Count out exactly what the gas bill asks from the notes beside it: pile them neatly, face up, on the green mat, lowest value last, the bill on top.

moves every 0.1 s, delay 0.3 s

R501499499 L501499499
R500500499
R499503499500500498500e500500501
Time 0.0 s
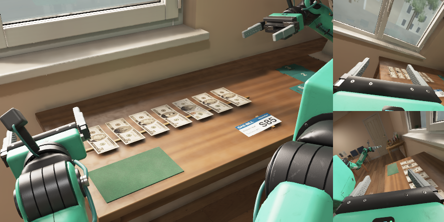C530 R568584502420520443447521582110e690617509 L444587391467509594592481534110e500629269

R497509499500501495500e496498503
R494515499499502492500e495499504
R491521499499503488500e493499506
R489527500499504485500e490497508
R488532501499505483500e490497508
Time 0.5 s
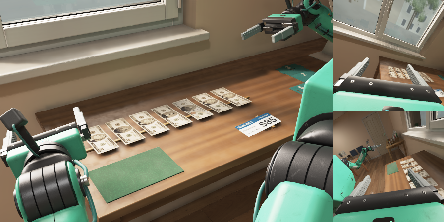C530 R567586502420522444448523582110e689617510 L444587391467509594592481534110e501629269

R488537502500507480500e488496510
R488540504501510478500e487496511
R489541507502512478500e487495511
R490543510503515477500e487494511
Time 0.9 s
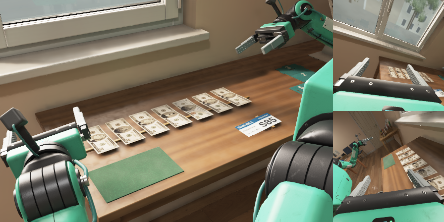C530 R562597502424537447459534584110e686616513 L444587391467509594592481534110e501629269

R492542514504518477500e485491512
R495540517505520479500e487490511
R497537521507522481500e487489511
R499533524509523483500e487488511
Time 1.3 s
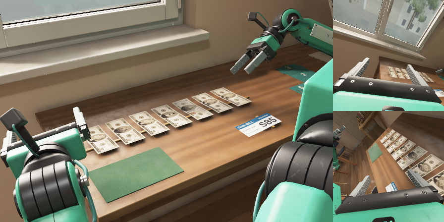C530 R557615505432563461487542590110e680614517 L444587391467509594592481534110e500629269

R501527527510525486500e488488510
R503522529511525489500e489488509
R504517529512524492500e490489508
R505512529512524495500e491489507
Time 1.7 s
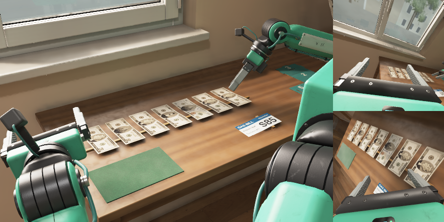C530 R554631514445583488527531591110e674609522 L444587391467509594592481534110e501629269

R505507528512522498500e492489506
R505502525512519500500e493487506
R505499522512517502500e494488505
R505498519510515502500e495492504
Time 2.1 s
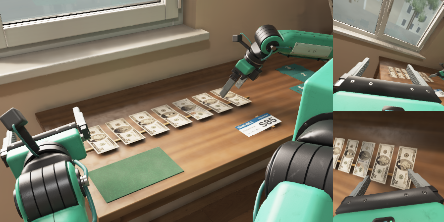C530 R555639527458588520561512578110e670604525 L444587391467509594592481534110e501629269

R504497516508512503500e496495502
R503497512506509503500e497494502
R503497508505506502500e499495502
R502498504503503501500
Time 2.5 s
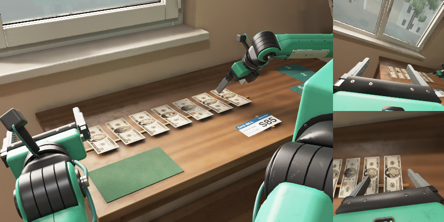C530 R557640536465582544579501561110e668600528 L444587391467509594592481534110e500629269

R501499501
hold
hold
hold
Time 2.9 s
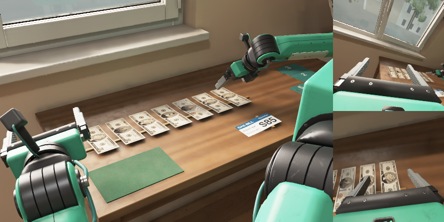C530 R558639540467578553585500553110e668598528 L444587391467509594592481534110e501629269

hold
R501498499
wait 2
R501500499500500500463
R501504498
R500509497500501500500
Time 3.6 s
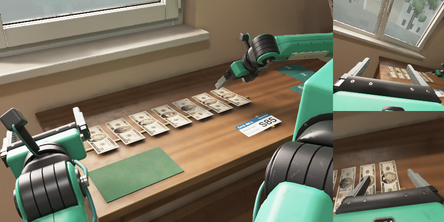C530 R558639540467578553585500553110e668598528 L444587391467509594592481534110e500629269

R500513497
R500515497
R501514498
R501513499
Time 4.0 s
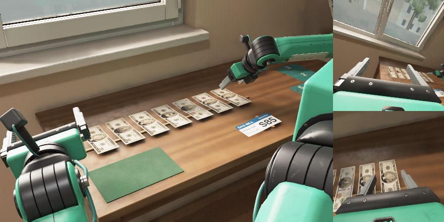C530 R558641540467578553585500552073e667598528 L444587391467509594592481534110e500629269

R501511500
R501509500
R500506499
R500503499
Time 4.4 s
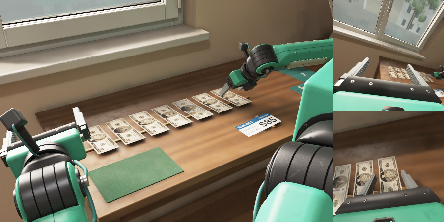C530 R558647539467578554585500552073e667601528 L444587391467509594592481534110e500629269

R501501499
hold
hold
hold
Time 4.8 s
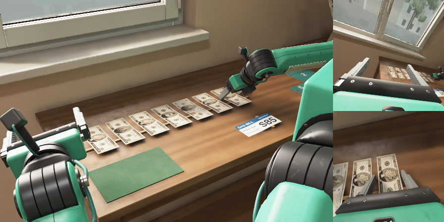C530 R558650539467578554585500552073e667602528 L444587391467509594592481534110e500629269

R501500500501500500490
hold
R501500500
hold
R501497500
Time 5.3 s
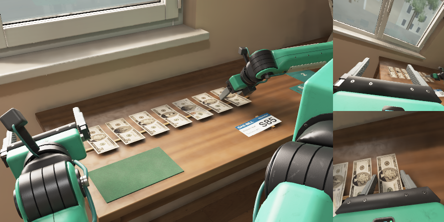C530 R558650539467577554585500552063e667602527 L444587391467509594592481534110e501629269

R501490500
R500488500
hold
hold
R501499500
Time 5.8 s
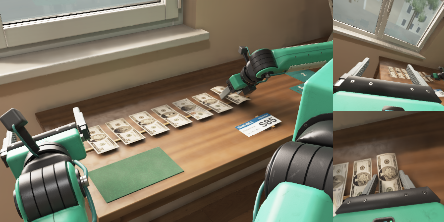C530 R558649539467577554586500552063e667601528 L444587391467509594592481534110e500629269

hold
hold
R499494497500499500500
R495488493500497500500
R487484482500493500500
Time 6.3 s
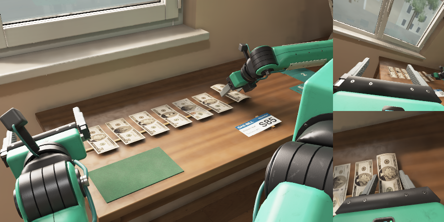C530 R558647539467577554586500552063e667601528 L444587391467509594592481534110e500629269

R479483471500488500500
R470484460500483500500e475505507
R465487453500480500500e467508507
R462490448500479501500e464510507
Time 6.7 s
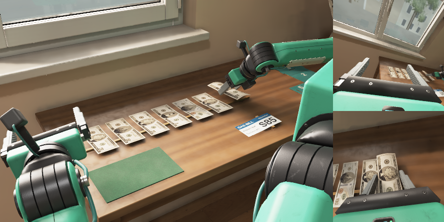C530 R554643534463578551581500558063e665601528 L444587391467509594592481534110e500629269

R462492448499478501500
R462493448499478500500
R462494447500478500500
R463496447500478501500e454510499
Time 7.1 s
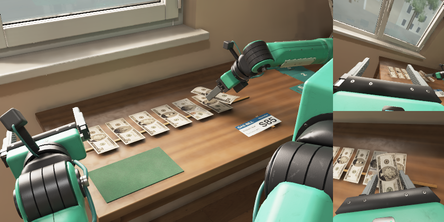C530 R539638514450577539561500579063e652604531 L444587391467509594592481534110e501629269

R463497448500478501500e454506498
R463497448500478501500e452506495
R463498448499479500500e452506493
R463499447499478500500e451505490 L501499500
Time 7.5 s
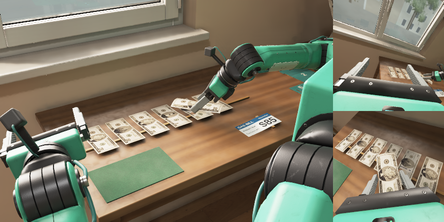C530 R520636489439577518528500596063e628610532 L444587391467509594592481534110e501629269

R463499448500478501500e452504488
R464500449500478501500e453503486
R465500449500479501500e453502483
R465502448500479501500e453501480
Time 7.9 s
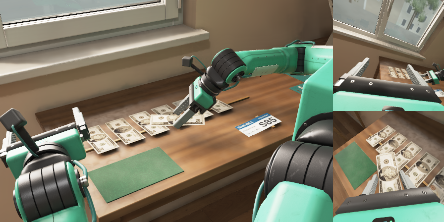C530 R506635469437577500501500600063e612611529 L444588391467509594592481534110e501629269

R466503450499479500500
R470504457499481500500
R475505465500485501500
R484505476500490501500
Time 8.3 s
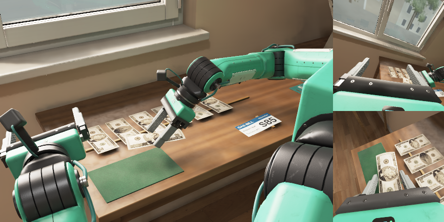C530 R490636447439577481469500595063e591612522 L444588391467509594592481534110e500629269

R491505486499494501500
R497503495
R500501499
R501499500500500500500
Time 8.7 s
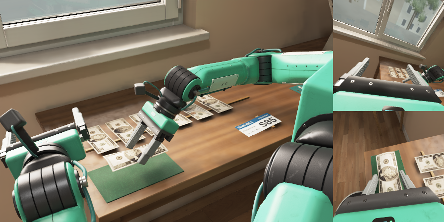C530 R480638433444577469451500587063e578613514 L444588391467509594592481534110e500629269

hold
R501501500
R502509500
R503517500501501500500
R503519500
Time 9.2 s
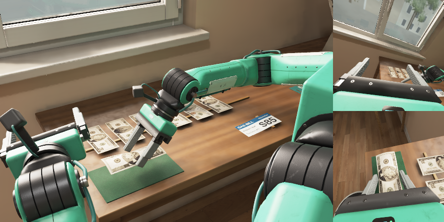C530 R480639432445577468450500587063e577613513 L444588391467509594592481534110e500629269

R502516500
R501510501
R501505500
hold
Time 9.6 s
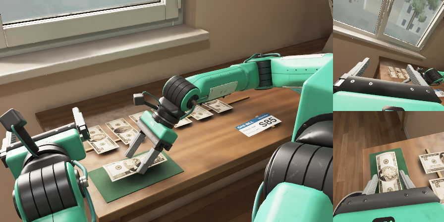C530 R480645432445577469451500587063e578617512 L444588391467509594592481534110e500629269

hold
hold
hold
R502499501
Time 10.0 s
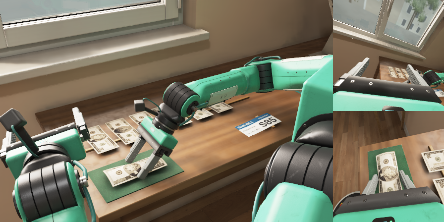C530 R480649432444577469451500587063e578618512 L444588391467509594592481534110e500629269

hold
hold
hold
R501499500500500500510
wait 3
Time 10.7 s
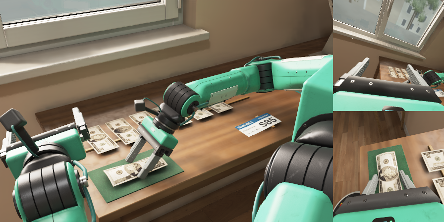C530 R480649432444577469451500587063e579618512 L444588391467509594592481534110e500629269

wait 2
R502493502
R505488506500502500500
R511485517500508500500
R518485529500513500500
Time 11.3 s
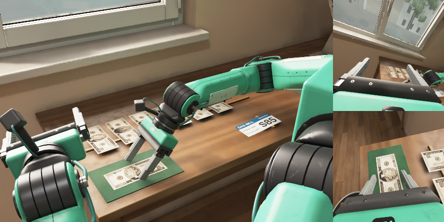C530 R480649432445577469451500587073e579618512 L444588391467509594592481534110e500629269

R525487540500518500500e530495520
R530490548500522500500e536496521
R533492551500524500500e539498520
R533493552500524500500e539499517
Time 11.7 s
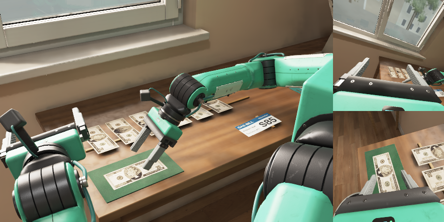C530 R484643439442577475460500592073e583616516 L444588391467509594592481534110e500629269

R532495552500524500500e538498514
R533497553500524500500e540497513
R533498553500524500500
R533498553500525499500
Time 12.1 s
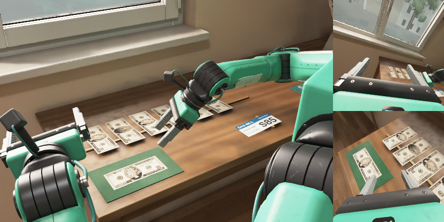C530 R497640460436577495493500600073e600615525 L444588391467509594592481534110e500629269

R534499553500525499500
R534500553500524500500
R534501553500524500500e535493505
R534502553501524499500e531491504
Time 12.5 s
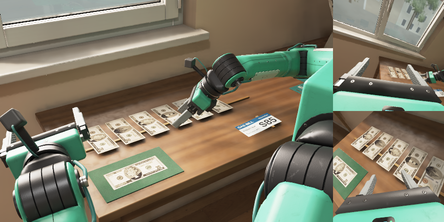C530 R511639483439577517528501596073e617614529 L444587391467509594592481534110e501629269

R533503552501524499500e529493502
R533504551500524500500e528495500
R530507544500521500500e524496499
R525508537500517500500
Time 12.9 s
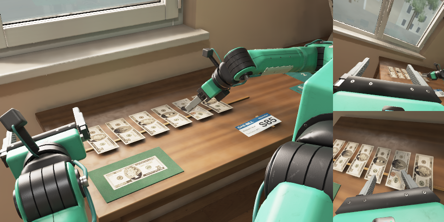C530 R525639506449578538560500580073e632611531 L444588391467509594592481534110e501629269

R516508524500512500500
R509508513500507500500
R504505505
hold
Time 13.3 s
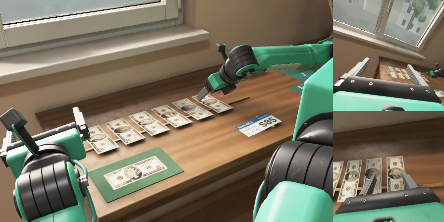C530 R537642525463578551581501558073e643609531 L444587391467509594592481534110e501629269

hold
hold
R501499500
R501500500
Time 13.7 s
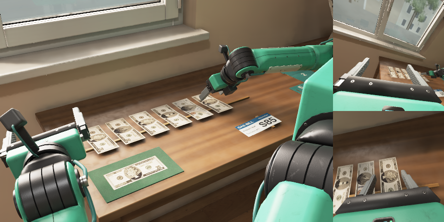C530 R540645528466578553585501553073e645610531 L444587391467509594592481534110e501629269

R502505499501501499500
R502510498
R502511499
R501509500
R501506500
R501503499
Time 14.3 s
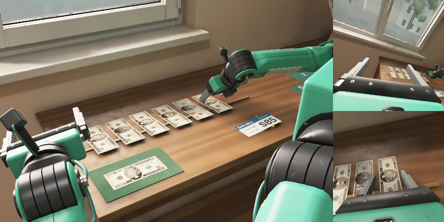C530 R540647528468578554585499552073e645611531 L444588391467509594592481534110e501629269

hold
R501500500
hold
hold
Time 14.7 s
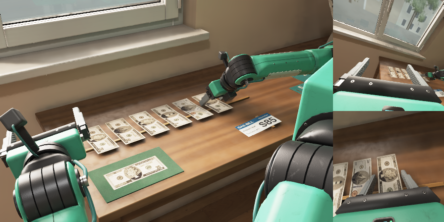C530 R540650528468578554585499552073e645612530 L444587391467509594592481534110e501629269

hold
hold
R501500500
hold
hold
R500500500500500500490
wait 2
R501500500
R501497500
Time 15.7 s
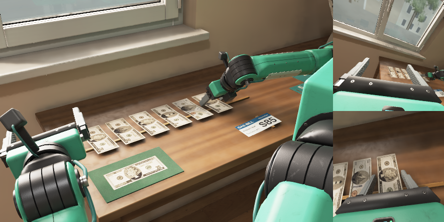C530 R540650528467578554585500552070e645612530 L444587391467509594592481534110e501629269

R501491500
R501489500
R501493500
hold
hold
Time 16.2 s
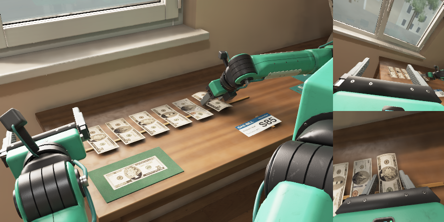C530 R540649528467578554585500552063e645612530 L444588391467509594592481534110e501629269

hold
R499493497500499500500
R496488492500497500500
R489484482500492500500
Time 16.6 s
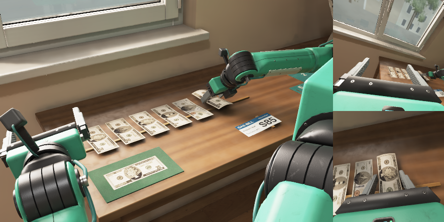C530 R540647528467578554585500552063e645611530 L444587391467509594592481534110e501629269

R482483471500487500500
R475484460500482500500e476499503
R470487452500478500500e471500502
R468489448500476501500e468502500
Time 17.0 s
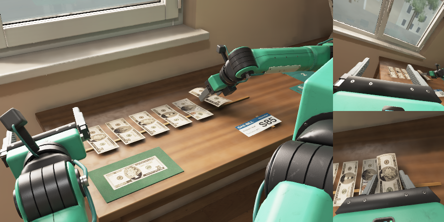C530 R536642523463578551581499559063e643611531 L444587391467509594592481534110e501629269

R467492447500476501500e466504498
R468494448500476500500
R468495447499475500500
R468496448499475501500
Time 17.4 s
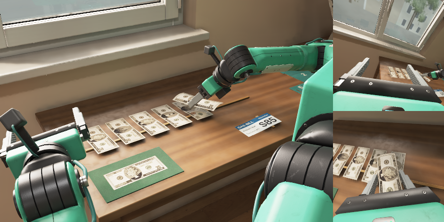C530 R524637503449577537558499581063e631611532 L444588391467509594592481534110e500629269

R468497447500476501500e463502493
R469499448500476500500
R469499448500476500500
R469500448499476501500
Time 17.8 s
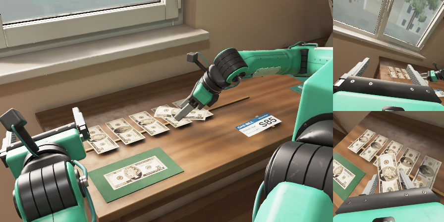C530 R509636480439577516525500597063e615613529 L444588391467509594592481534110e501629269

R469501448499476501500
R469503449499476501500e462499483
R471503450500477500500
R474504456500479500500
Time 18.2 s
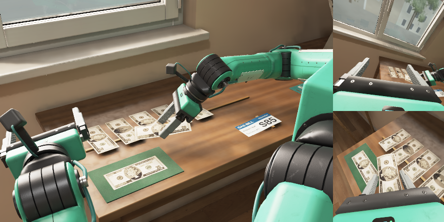C530 R495636458437577494490500599063e598614524 L444588391467509594592481534110e501629269

R479506464499483501500
R486506476499489501500
R493506486500493501500
R498503495
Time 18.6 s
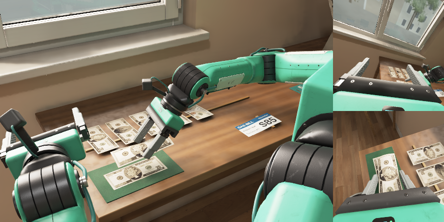C530 R483638437442578474459500591063e582613516 L444588391467509594592481534110e501629269

R500501499
hold
hold
R502507500499500500500
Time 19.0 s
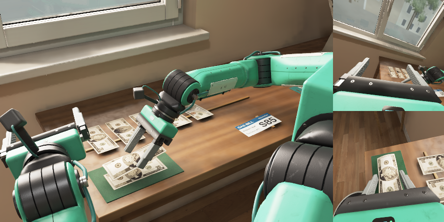C530 R480640432444577469451499587063e577614513 L444588391467509594592481534110e501629269

R502514500
R502517501
R502515501500500500500
R502510500
R501505500
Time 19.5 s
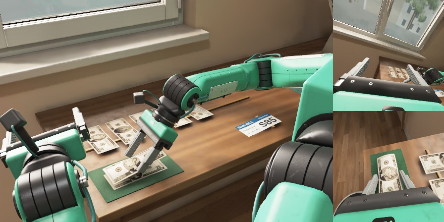C530 R480644432444577468451500587063e578616512 L444588391467509594592481534110e501629269

hold
R501500500
hold
hold
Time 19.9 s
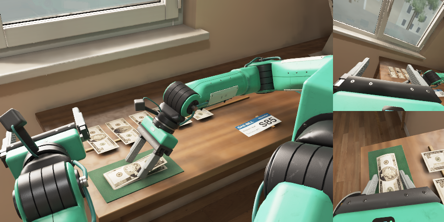C530 R480648432444577468451500587063e579619512 L444588391467509594592481534110e501629269

hold
R501499500500500500510
hold
hold
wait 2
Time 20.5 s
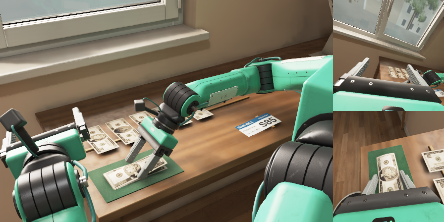C530 R480648432445577468451500587073e579619512 L444588391467509594592481534110e501629269

hold
R501493502500501500500
R502487505500503500500
R502483514500510500500
R503484525500517500500
R503486535500524500500
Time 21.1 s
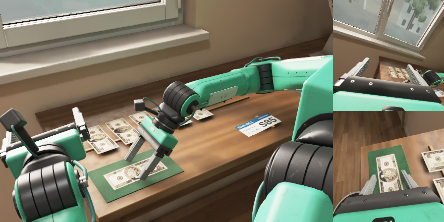C530 R480648432444577468451501587073e579619512 L444588391467509594592481534110e501629269

R504489541500529500500
R504491543501531500500e506498505
R505494544501532500500e504498504
R505495545501532500500
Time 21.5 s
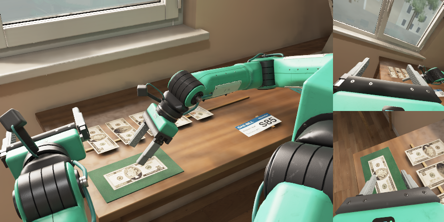C530 R481641442439577482473501596073e581617514 L444588391467509594592481534110e501629269

R505497545501532500500
R505498545500532500500
R505500545500532500500
R506503544501531500500e495492500
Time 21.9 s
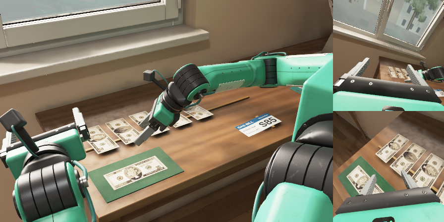C530 R482639461438577511518500598073e583616516 L444588391467509594592481534110e501629269

R506504542501530500500e493478505
R505505538501527500500e493471507
R505508532501523500500e493473505
R504509521500515500500e495483502
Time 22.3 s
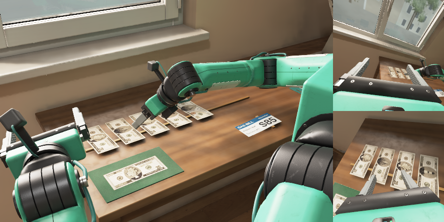C530 R484640482452577541565500576073e582613517 L444587391467509594592481534110e501629269

R503508512500508500500e497492501
R502505505500504500500e498497500
hold
hold
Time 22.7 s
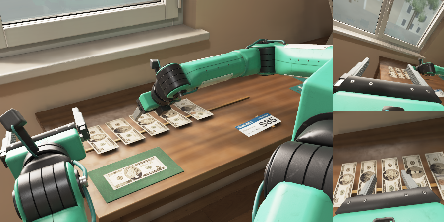C530 R485643493465577553583500556073e581606518 L444588391467509594592481534110e501629269

hold
R502506499
R502512499
R501513499
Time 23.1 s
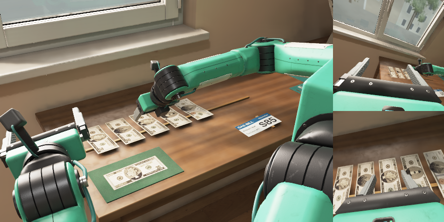C530 R486644494467577554585500552073e580605518 L444588391467509594592481534110e501629269

R501510499
R502506500
R501503500
R501501500
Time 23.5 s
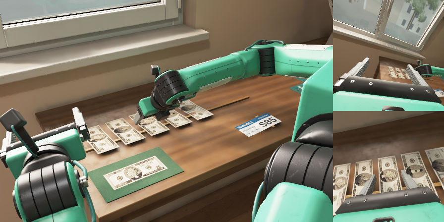C530 R486648494467577554585500553073e580607518 L444588391467509594592481534110e501629269

hold
hold
R501500500499500499490
hold
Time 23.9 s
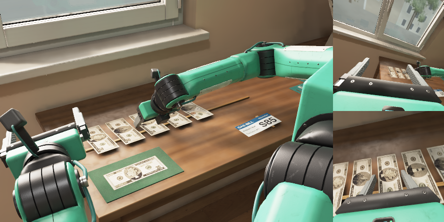C530 R486650494466577554585500553073e581608518 L444587391467509594592481534110e501629269

hold
hold
R501499501
R501494501
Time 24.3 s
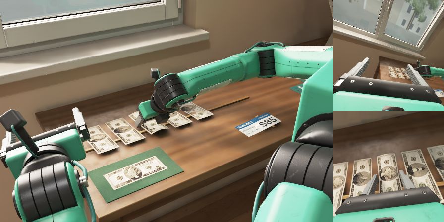C530 R486650494467578553585500553063e581608518 L444588391467509594592481534110e501629269

R501488501
R501490500
hold
R502499499
hold
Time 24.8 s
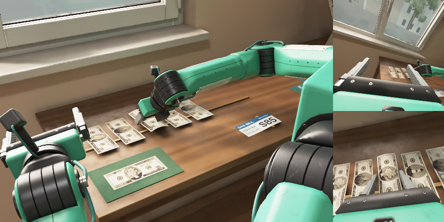C530 R486648494467578554585500553063e580607518 L444588391467509594592481534110e501629269

R501498500
R501493499500499501500
R500488495500496501500
R499484487500491500500
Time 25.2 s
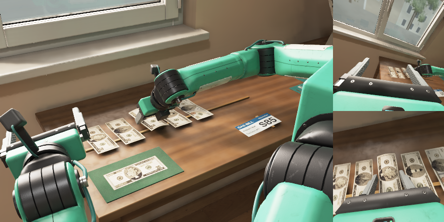C530 R486647494467578554585500553063e580606518 L444588391467509594592481534110e501629269

R498481479500485500500
R498482471500479500500
R498486466500475500500
R497490464500474500500
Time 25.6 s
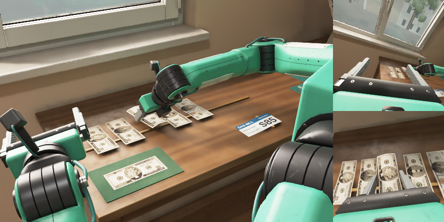C530 R485642490462578550580500560063e580604519 L444588391467509594592481534110e501629269

R497492463500473501500
R497494462500473501500e501494502
R497496462500473500500
R497497462500473500500
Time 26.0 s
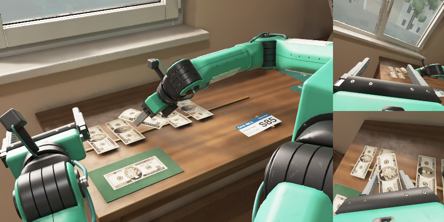C530 R484637473444577531548500588063e582601520 L444588391467509594592481534110e501629269

R498498462499472500500
R498499462499473500500
R498500462500473501500
R498502462500473501500e493497496
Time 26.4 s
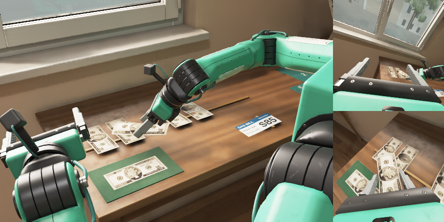C530 R482636459437577510516499599063e581599521 L444588391467509594592481534110e500629269

R498503464499474500500
R499504468499477500500
R500506474500481500500
R500507483500487500500
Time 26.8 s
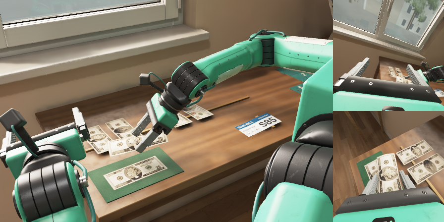C530 R481636443438577485475499597063e579599519 L444587391467509594592481534110e500629269

R501506490500492501500
R501504495
R501501499500499500500
hold
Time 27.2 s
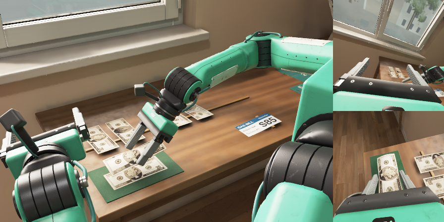C530 R480639433443577470452499588063e576599517 L444588391467509594592481534110e501629269

hold
R501507500499500500500
R501514500
R502518500
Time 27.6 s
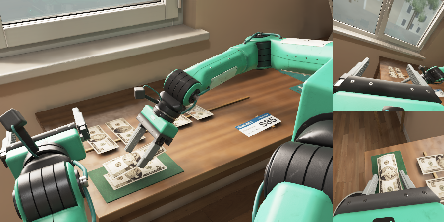C530 R480640432444577469451499587063e575600517 L444588391467509594592481534110e501629269

R502516500
R501510500
R501504500
R501501500
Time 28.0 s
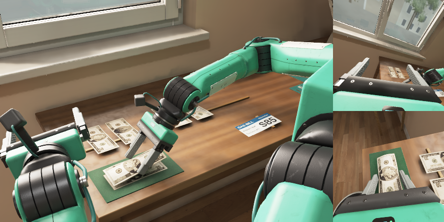C530 R480646432444577468451500587063e576603516 L444588391467509594592481534110e501629269

hold
hold
hold
hold
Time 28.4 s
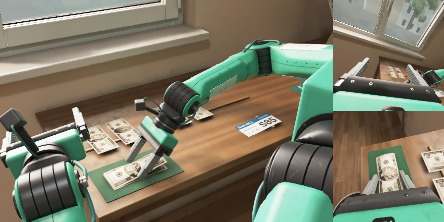C530 R480648432444577468451500587063e577605516 L444588391467509594592481534110e501629269

hold
R501498500
hold
hold
hold
R502499500500500500510
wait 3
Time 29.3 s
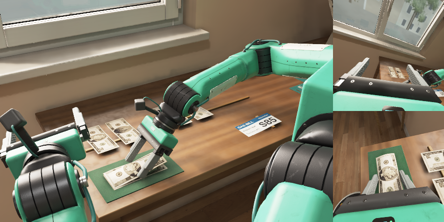C530 R480648432444577468451500587063e576605516 L444588391467509594592481534110e501629269

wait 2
R500493501500501500500
R498487503500503500500e497490501
R493484509500510500500
R489485515500518500500
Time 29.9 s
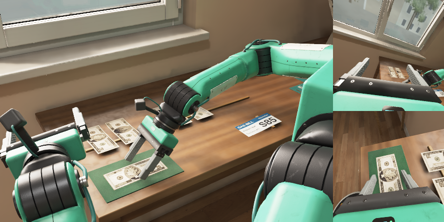C530 R480648432444577468451500587073e577605516 L444588391467509594592481534110e501629269

R484486522500524501500
R480489526500529501500
R478492528500531501500
R478494528501532501500
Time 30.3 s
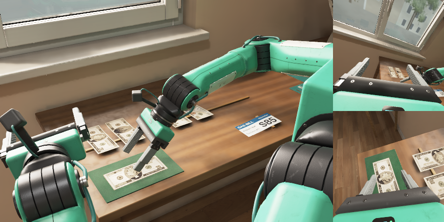C530 R477643436440577476464500593073e575602516 L444588391467509594592481534110e501629269

R479495529501532501500e479497483
R480497528501531501500
R480498529501532501500
R480500527500531501500
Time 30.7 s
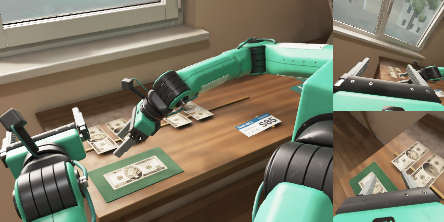C530 R468639447435576504507500600073e569603511 L444588391467509594592481534110e501629269

R480502527500531501500
R481505527501530500500
R484507524501527500500
R488508519501522501500e480494475
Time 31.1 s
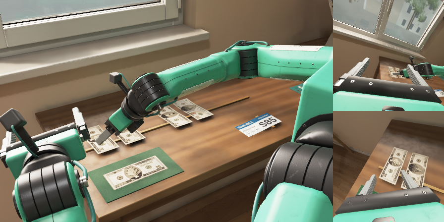C530 R458639459444576533551500586073e560602502 L444588391467509594592481534110e500629269

R493509513501515501500e486491483
R496508508500508501500e492494490
hold
R501500501500501500500
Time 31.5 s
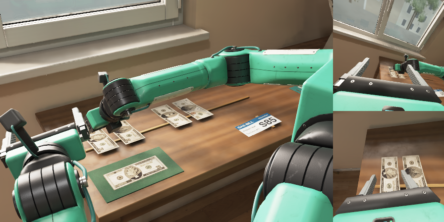C530 R451642469461576553580500560073e551601491 L444588391467509594592481534110e500629269

hold
R501499500
R501500500
R501505500
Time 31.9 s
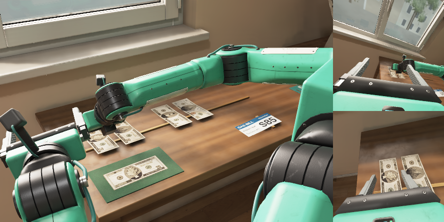C530 R450645471465575555585500553073e549600489 L444588391467509594592481534110e501628269

R502511499500501500500
R502512499
R502510499
R502506500
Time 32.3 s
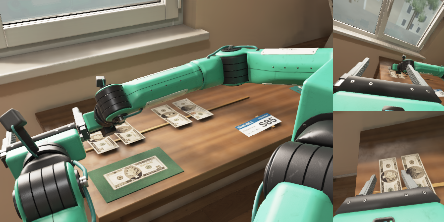C530 R450647471465575556585500553073e549600489 L444588391467509594592481534110e501629269

R501503500
hold
R501500500
hold
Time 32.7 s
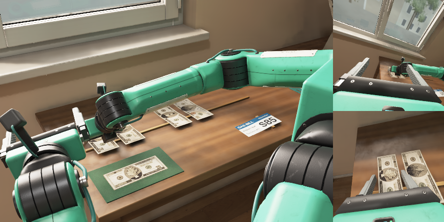C530 R450651471466575556585500552073e549603488 L444588391467509594592481534110e501629269

hold
R501500500500500500490
hold
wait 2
R501497501
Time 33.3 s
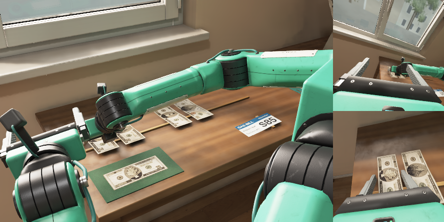C530 R450651471465575556585500552068e549603488 L444588391467509594592481534110e501629269

R501490501
R501488500
R502493500
R502498500
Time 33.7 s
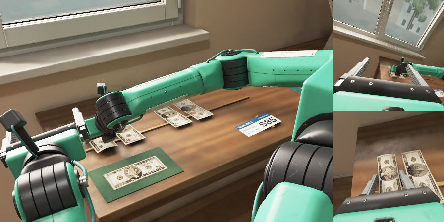C530 R450650471466575556585500552063e549603488 L444588391467509594592481534110e501629269

hold
hold
R502493499500499500500
R504487497500497500500
R507482492500491500500
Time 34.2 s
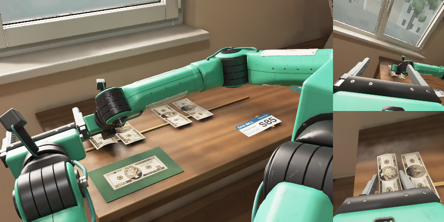C530 R450648471466575556585500552063e549601488 L444588391467509594592481534110e501628269

R511482487500485500500
R515483482500479500500
R518487479500475500500
R518490477500473500500
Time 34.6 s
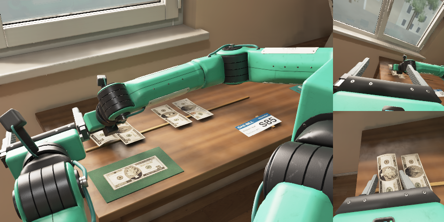C530 R451644469462575554582500558063e550599491 L444588391467509594592481534110e501629269

R518492476500473500500
R519494476500473500500
R519496476499473499500
R519497476499473499500
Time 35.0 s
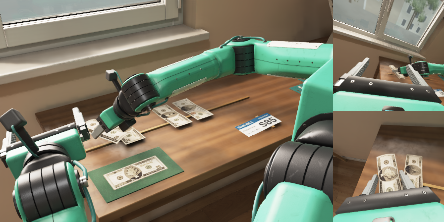C530 R458638461446575538557500582063e558597502 L444588391467509594592481534110e501629269

R519498476500473500500
R520499476500473500500e516498514
R520500476499473499500e515497513
R520502476499473499500e513496511
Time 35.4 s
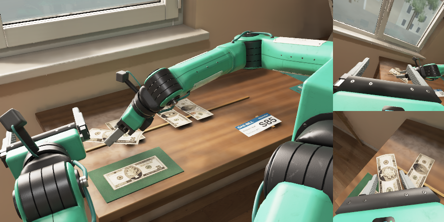C530 R465636450436575514520500598063e566596510 L444588391467509594592481534110e501629269

R520504476500473500500
R518505479500476500500
R515505483499481500500
R510506489499487500500
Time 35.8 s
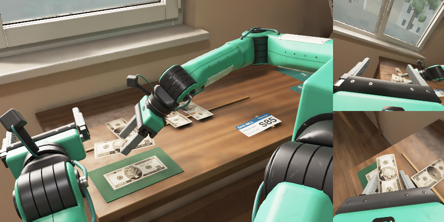C530 R474636440436576488481499598063e572595515 L444588391467509594592481534110e501629269

R506507494500492500500
R504504497
R502501499
hold
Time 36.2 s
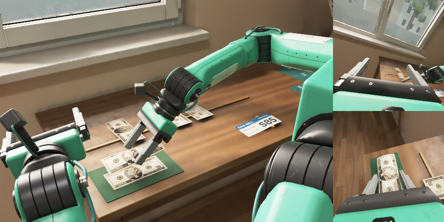C530 R479638433441575470454499589063e575595518 L444588391467509594592481534110e501629269

hold
R501507500499500499500
R501515500499499499500
R501518501
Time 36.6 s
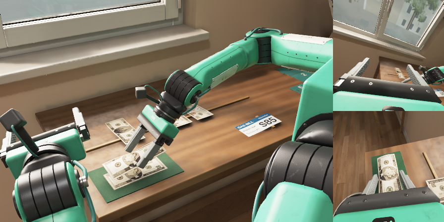C530 R480640432443575468451499587063e576596517 L444588391467509594592481534110e501629269

R502515500
R502510500e500504499
R501505500
hold
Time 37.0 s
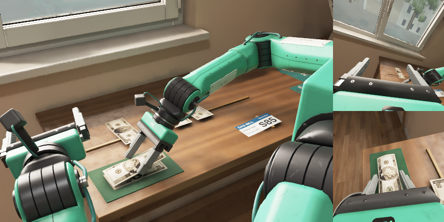C530 R480646432444576467450501587063e576599517 L444588391467509594592481534110e501629269

hold
hold
R501499500500500500510
hold
hold
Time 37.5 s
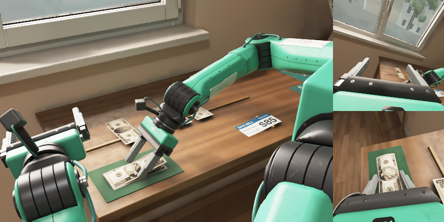C530 R480648432444576467450501587063e576600517 L444588391467509594592481534110e501629269

hold
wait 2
R502493501500501500500
R503488504500503500500
R506485514500509500500
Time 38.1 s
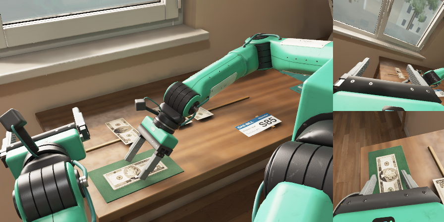C530 R480648432444576467450501587073e576600517 L444588391467509594592481534110e501629269

R509485525500515500500
R512487536500521500500
R514489542500525500500e519497512
R515492544500527500500
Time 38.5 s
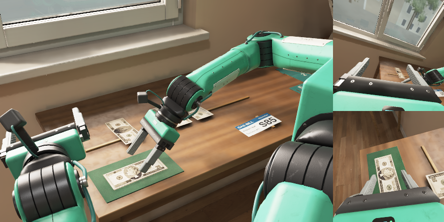C530 R481644436441576472458501591073e577599518 L444588391467509594592481534110e501629269

R515494544500527500500
R516496545500528499500
R516497546500528499500e514499507
R516498546500527499500
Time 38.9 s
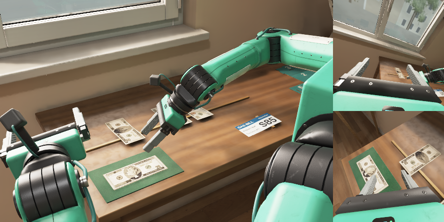C530 R487640454435576495494501600073e586598523 L444588391467509594592481534110e500629269

R516499546501527499500
R516500544501528499500
R517501545501528500500
R517504545500528500500e509503503
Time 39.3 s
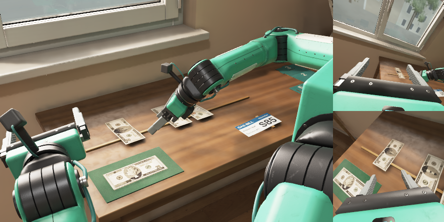C530 R494639476441577524538501592073e594599527 L444588391467509594592481534110e500629269

R517506544500527499500e506501502
R515507539500524499500
R512508532500519499500
R509508521500513500500
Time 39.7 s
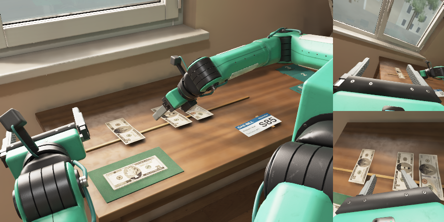C530 R500640492453577543569501573073e597600528 L444587391467509594592481534110e501629269

R506508511501507500500
R503505504501503500500
hold
hold
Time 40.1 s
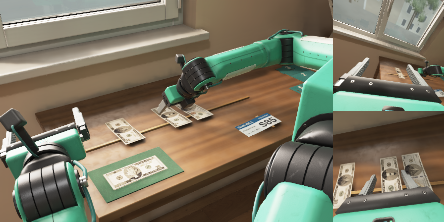C530 R504644504466578553584501554073e599601529 L444588391467509594592481534110e501629269

hold
R500505501
R499510502
R499511501499500499500
R500509500
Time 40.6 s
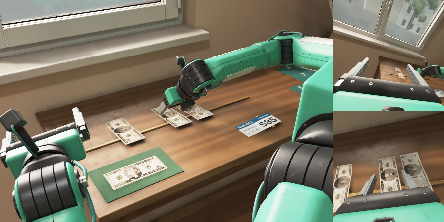C530 R504645505467577554585500552073e599602528 L444588391467509594592481534110e501629269

R501506500500500500500
R502503500
R502501500
hold
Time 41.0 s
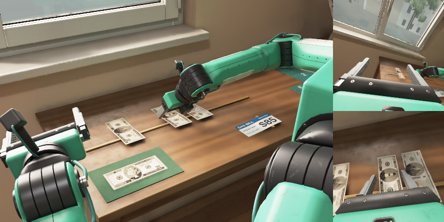C530 R504649505467578553585500552073e599604528 L444588391467509594592481534110e501629269

R501500500
hold
hold
R501500500500500500490
hold
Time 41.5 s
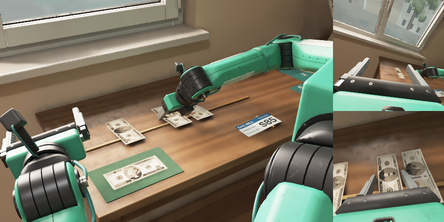C530 R504650505467578553585500552073e599605528 L444588391467509594592481534110e501629269

hold
hold
R501496500
R501490500
R501488500
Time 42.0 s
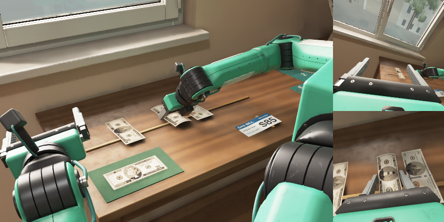C530 R504650505467578553585500552063e599605528 L444588391467509594592481534110e501629269

hold
hold
hold
R500493498500499500500
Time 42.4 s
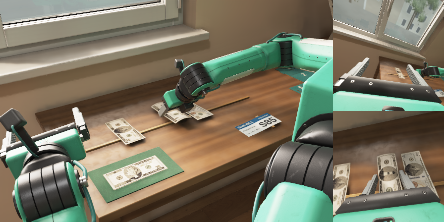C530 R504647505467578553585500552063e599604528 L444588391467509594592481534110e501629269

R499487495500497500500
R496482485500491501500
R492481475500485501500e496490501
R489483466500479500500e492489499
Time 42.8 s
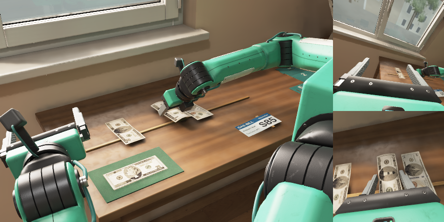C530 R504646505467578553585500553063e599603528 L444588391467509594592481534110e501629269

R487487459500475500500e491491498
R486490456500474500500
R486492456500473501500
R486494455499473501500
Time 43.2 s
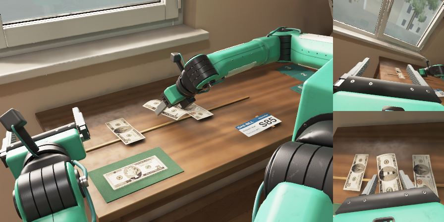C530 R499639493454578543569500573063e597599528 L444588391467509594592481534110e501629269

R486495456499473501500
R486496456500473500500e487496495
R486498456500473500500e485494494
R486499455500473501500
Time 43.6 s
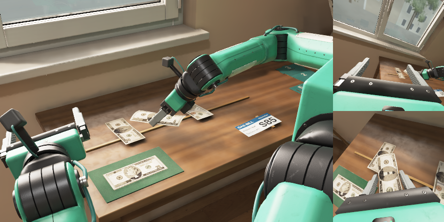C530 R493636474441577522535500594063e593598527 L444588391467509594592481534110e501629269

R487500455499472501500
R487502456499472501500
R487503457500473500500
R489505461500477500500e480498488
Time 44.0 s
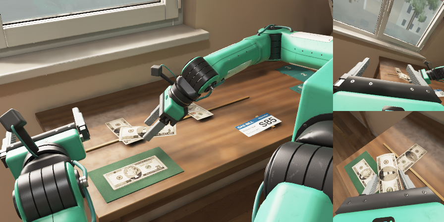C530 R487635454436577498496500600063e586596524 L444588391467509594592481534110e501629269

R491505468499481501500e483499489
R496506479499487501500
R498506488500492500500
R500504495
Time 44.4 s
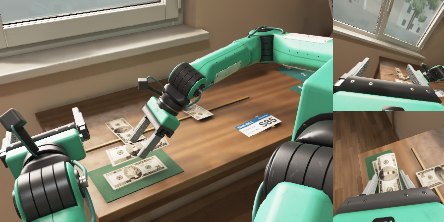C530 R481637437441577475460500592063e578596519 L444588391467509594592481534110e501629269

R501501499
hold
hold
hold
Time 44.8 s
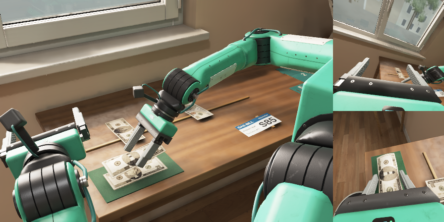C530 R480640432444577469451500587063e575596517 L444588391467509594592481534110e500629269

R501507500
R502516500500499500500
R502519500
R502516500
R502510500
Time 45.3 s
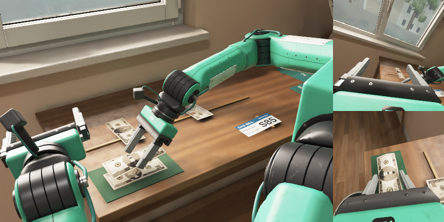C530 R480642432444577469451500587063e575597517 L444588391467509594592481534110e500629269

R501504500
R501501500
R501500500
hold
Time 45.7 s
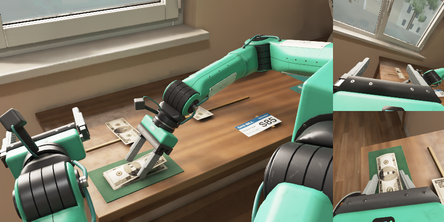C530 R480648432445577468450500587063e576602516 L444588391467509594592481534110e500629269

hold
R501499500500500500510
hold
hold
hold
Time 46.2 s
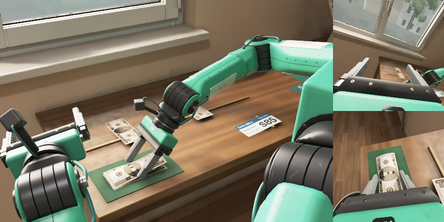C530 R480648432445577468450500587063e576602516 L444588391467509594592481534110e500629269

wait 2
R503493501
R507488504500500501497
R519485511
R533485519e529490520
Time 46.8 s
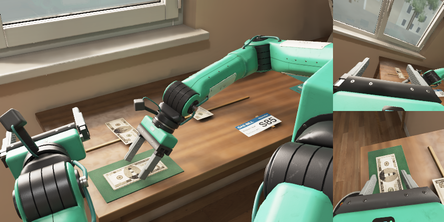C530 R480648432445577468450500587073e576602516 L444588391467509594592481534110e500629269

R546487528e544488527
R554489532499499499500e555490528
R557493534e562491526
R558495535e567490522
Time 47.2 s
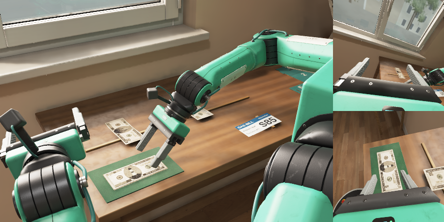C530 R490642438444577469450499587070e583599522 L444588391467509594592481534110e500629269

R558496535
R559497536
R559499536
R559500535500499500500e582487498
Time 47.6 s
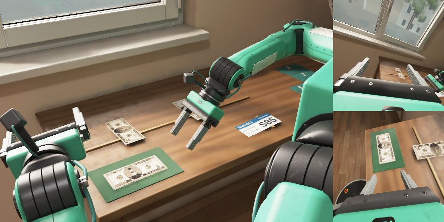C530 R514639453445577468450500586070e609595533 L444588391467509594592481534110e501629269

R559501535
R558502535500499499500
R559504536
R556506534
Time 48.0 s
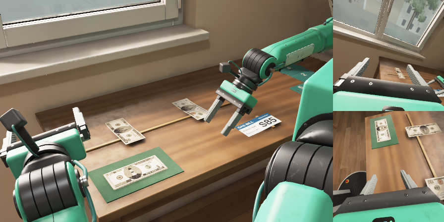C530 R538639468445577468449500586070e644590535 L444587391467509594592481534110e501629269

R550508532
R541509525500499500500
R527510517
R515509509
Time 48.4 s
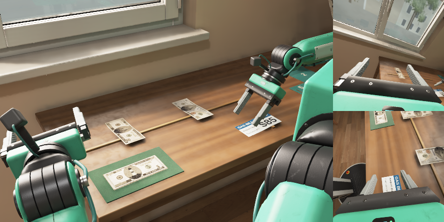C530 R563641483446577467448500586070e679585525 L444587391467509594592481534110e501629269

R507505503
hold
R501500500
hold
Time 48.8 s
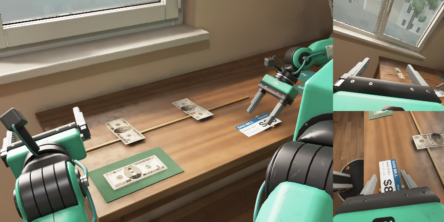C530 R573645489446577466447500585070e693582515 L444587391467509594592481534110e500629269

R500501499
R499505499
R499510499501500499500
R499511499
R500509500
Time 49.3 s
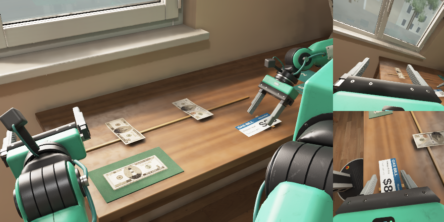C530 R573646489446577467447500585070e693582516 L444587391467509594592481534110e500629269

R501506500
R501503499
R501501499
hold
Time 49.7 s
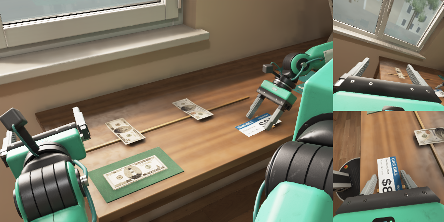C530 R572650489447578467448500585070e691583517 L444587392467509594592481534110e500629269

hold
R500501500500500500491
hold
R500501500
hold
R500498500
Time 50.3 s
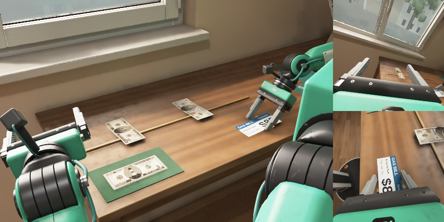C530 R572650489447578467447501585066e691583517 L444587391467509594592481534110e500629269

R500492500
R500489499
R501493499
hold
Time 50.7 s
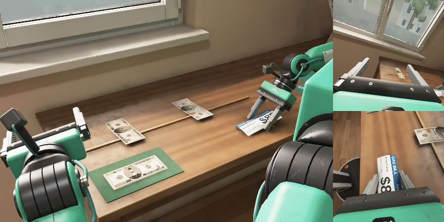C530 R572650489447578467447501585061e691583517 L444588392467509594592481534110e500629269

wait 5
R500500499
hold
hold
hold
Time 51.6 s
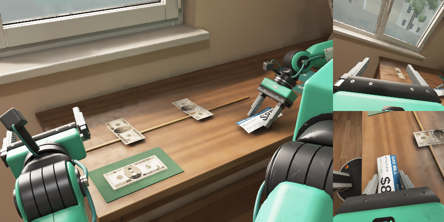C530 R572648489447578467447500585061e691583517 L444587391467509594592481534110e500629269

R498493498
R494487496
R483483488
R470482480
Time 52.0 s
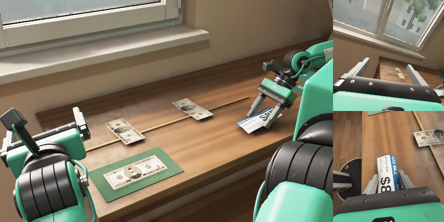C530 R572648489447578467448500585061e691583517 L444587391467509594592481534110e500629269

R457483472e446508530
R448485467e430508533
R444488465e420507530
R444491464500500501500e418508523
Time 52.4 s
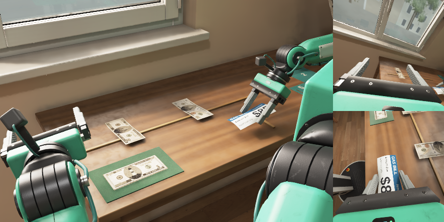C530 R563641483447578467448500585061e684585521 L444587391467509594592481534110e500629269

R445493464e418508515
R444494463e415508507
R444496464e418508500
R444497464e421506493
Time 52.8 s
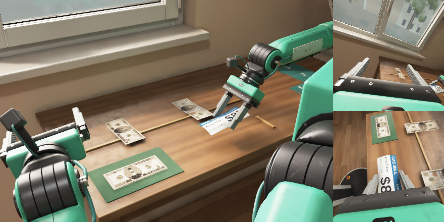C530 R539637468447578467447500585061e652588534 L444588392467509594592481534110e500629269

R444499465500500501500e425505487
R444500465e428505481
R444502465e432506476
R446503466500500501500e439507473
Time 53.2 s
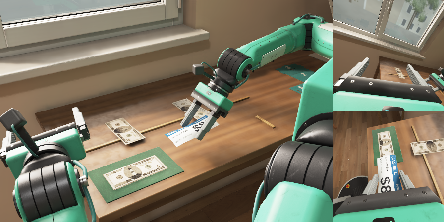C530 R514635453446578467448500585061e617591535 L444588391467509594592481534110e501629269

R452505470e449508473
R461506476e461506477
R474506485
R487506493
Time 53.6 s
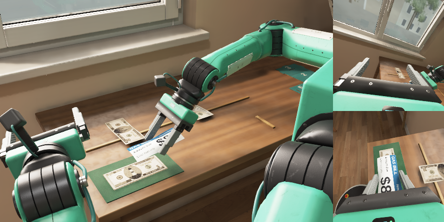C530 R490636438446577467447500585061e587592525 L444588391467509594592481534110e501629269

R495504498
hold
hold
R502500501
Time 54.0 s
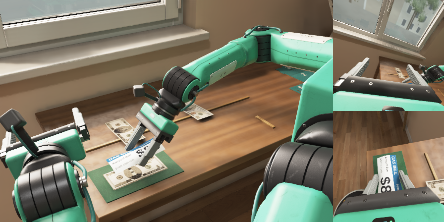C530 R480639432446577467448500585061e575595517 L444588391467509594592481534110e501629269

hold
hold
hold
R502499501
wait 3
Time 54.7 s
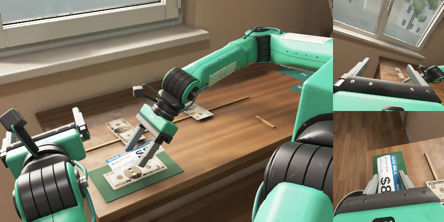C530 R480639432446577467448500585061e575595517 L444588391467509594592481534110e501629269

R501508500
R501516500
R501519500
R500515500500500501500
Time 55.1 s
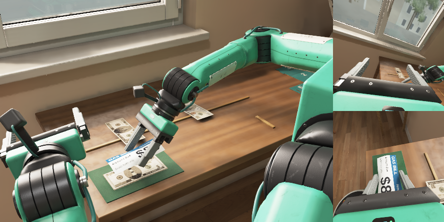C530 R480639432446577467448500585061e575595517 L444588391467509594592481534110e501629269

R501510500
R501505501
hold
hold
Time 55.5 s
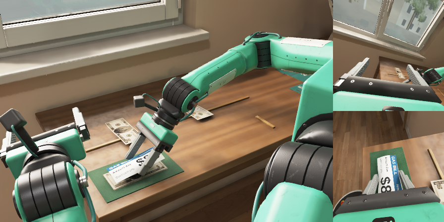C530 R480647432446577466447500585061e576600517 L444588391467509594592481534110e501629269

hold
hold
hold
R501498499
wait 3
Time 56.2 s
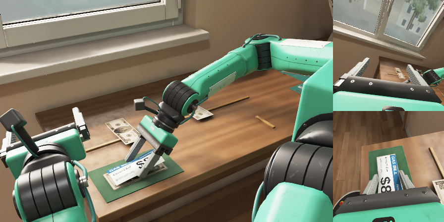C530 R480648432445577467448500585061e576601517 L444588391467509594592481534110e501629269

R501499500500500500510
hold
hold
hold
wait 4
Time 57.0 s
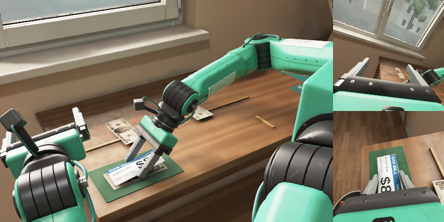C530 R480648432445577467448500585069e575601516 L444588391467509594592481534110e501629269

R502495500
R502489500500500500519
R504480500
R507471500e502483505
R513463501e504476507
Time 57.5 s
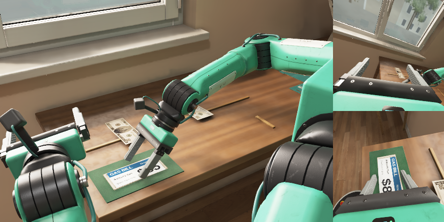C530 R480647432445577467448500585071e576600517 L444588391467509594592481534110e501629269

R518459501
R524460500
R527461501
R526467501499500500500
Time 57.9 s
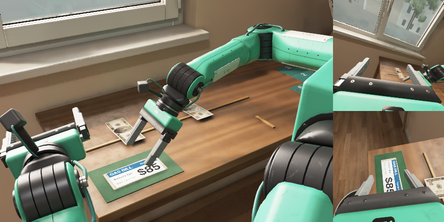C530 R484634432445577467448500585090e577593519 L444588391467509594592481534110e501629269

R522474501
R516483501
R511489500
hold
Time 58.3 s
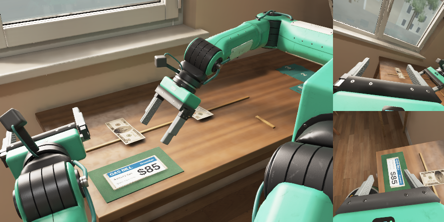C530 R494619433445577466448500585090e582585523 L444587391467509594592481534110e500629269

hold
R501499500
hold
hold
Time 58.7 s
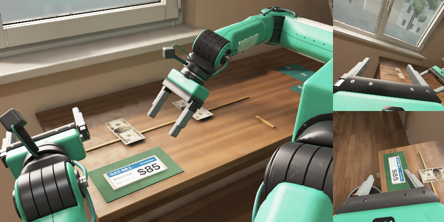C530 R498616433445577466448500585090e585582524 L444588391467509594592481534110e501629269

hold
hold
hold
hold
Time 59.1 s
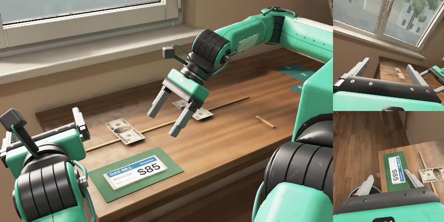C530 R498616433445577466448500585090e585582524 L444588391467509594592481534110e500629269

hold
hold
hold
hold
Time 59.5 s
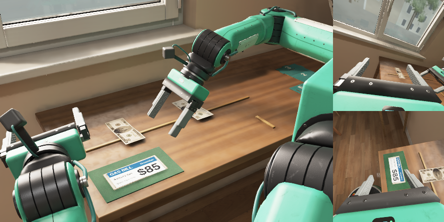C530 R498616433445577466448500585090e585582524 L444588391467509594592481534110e500629269

done
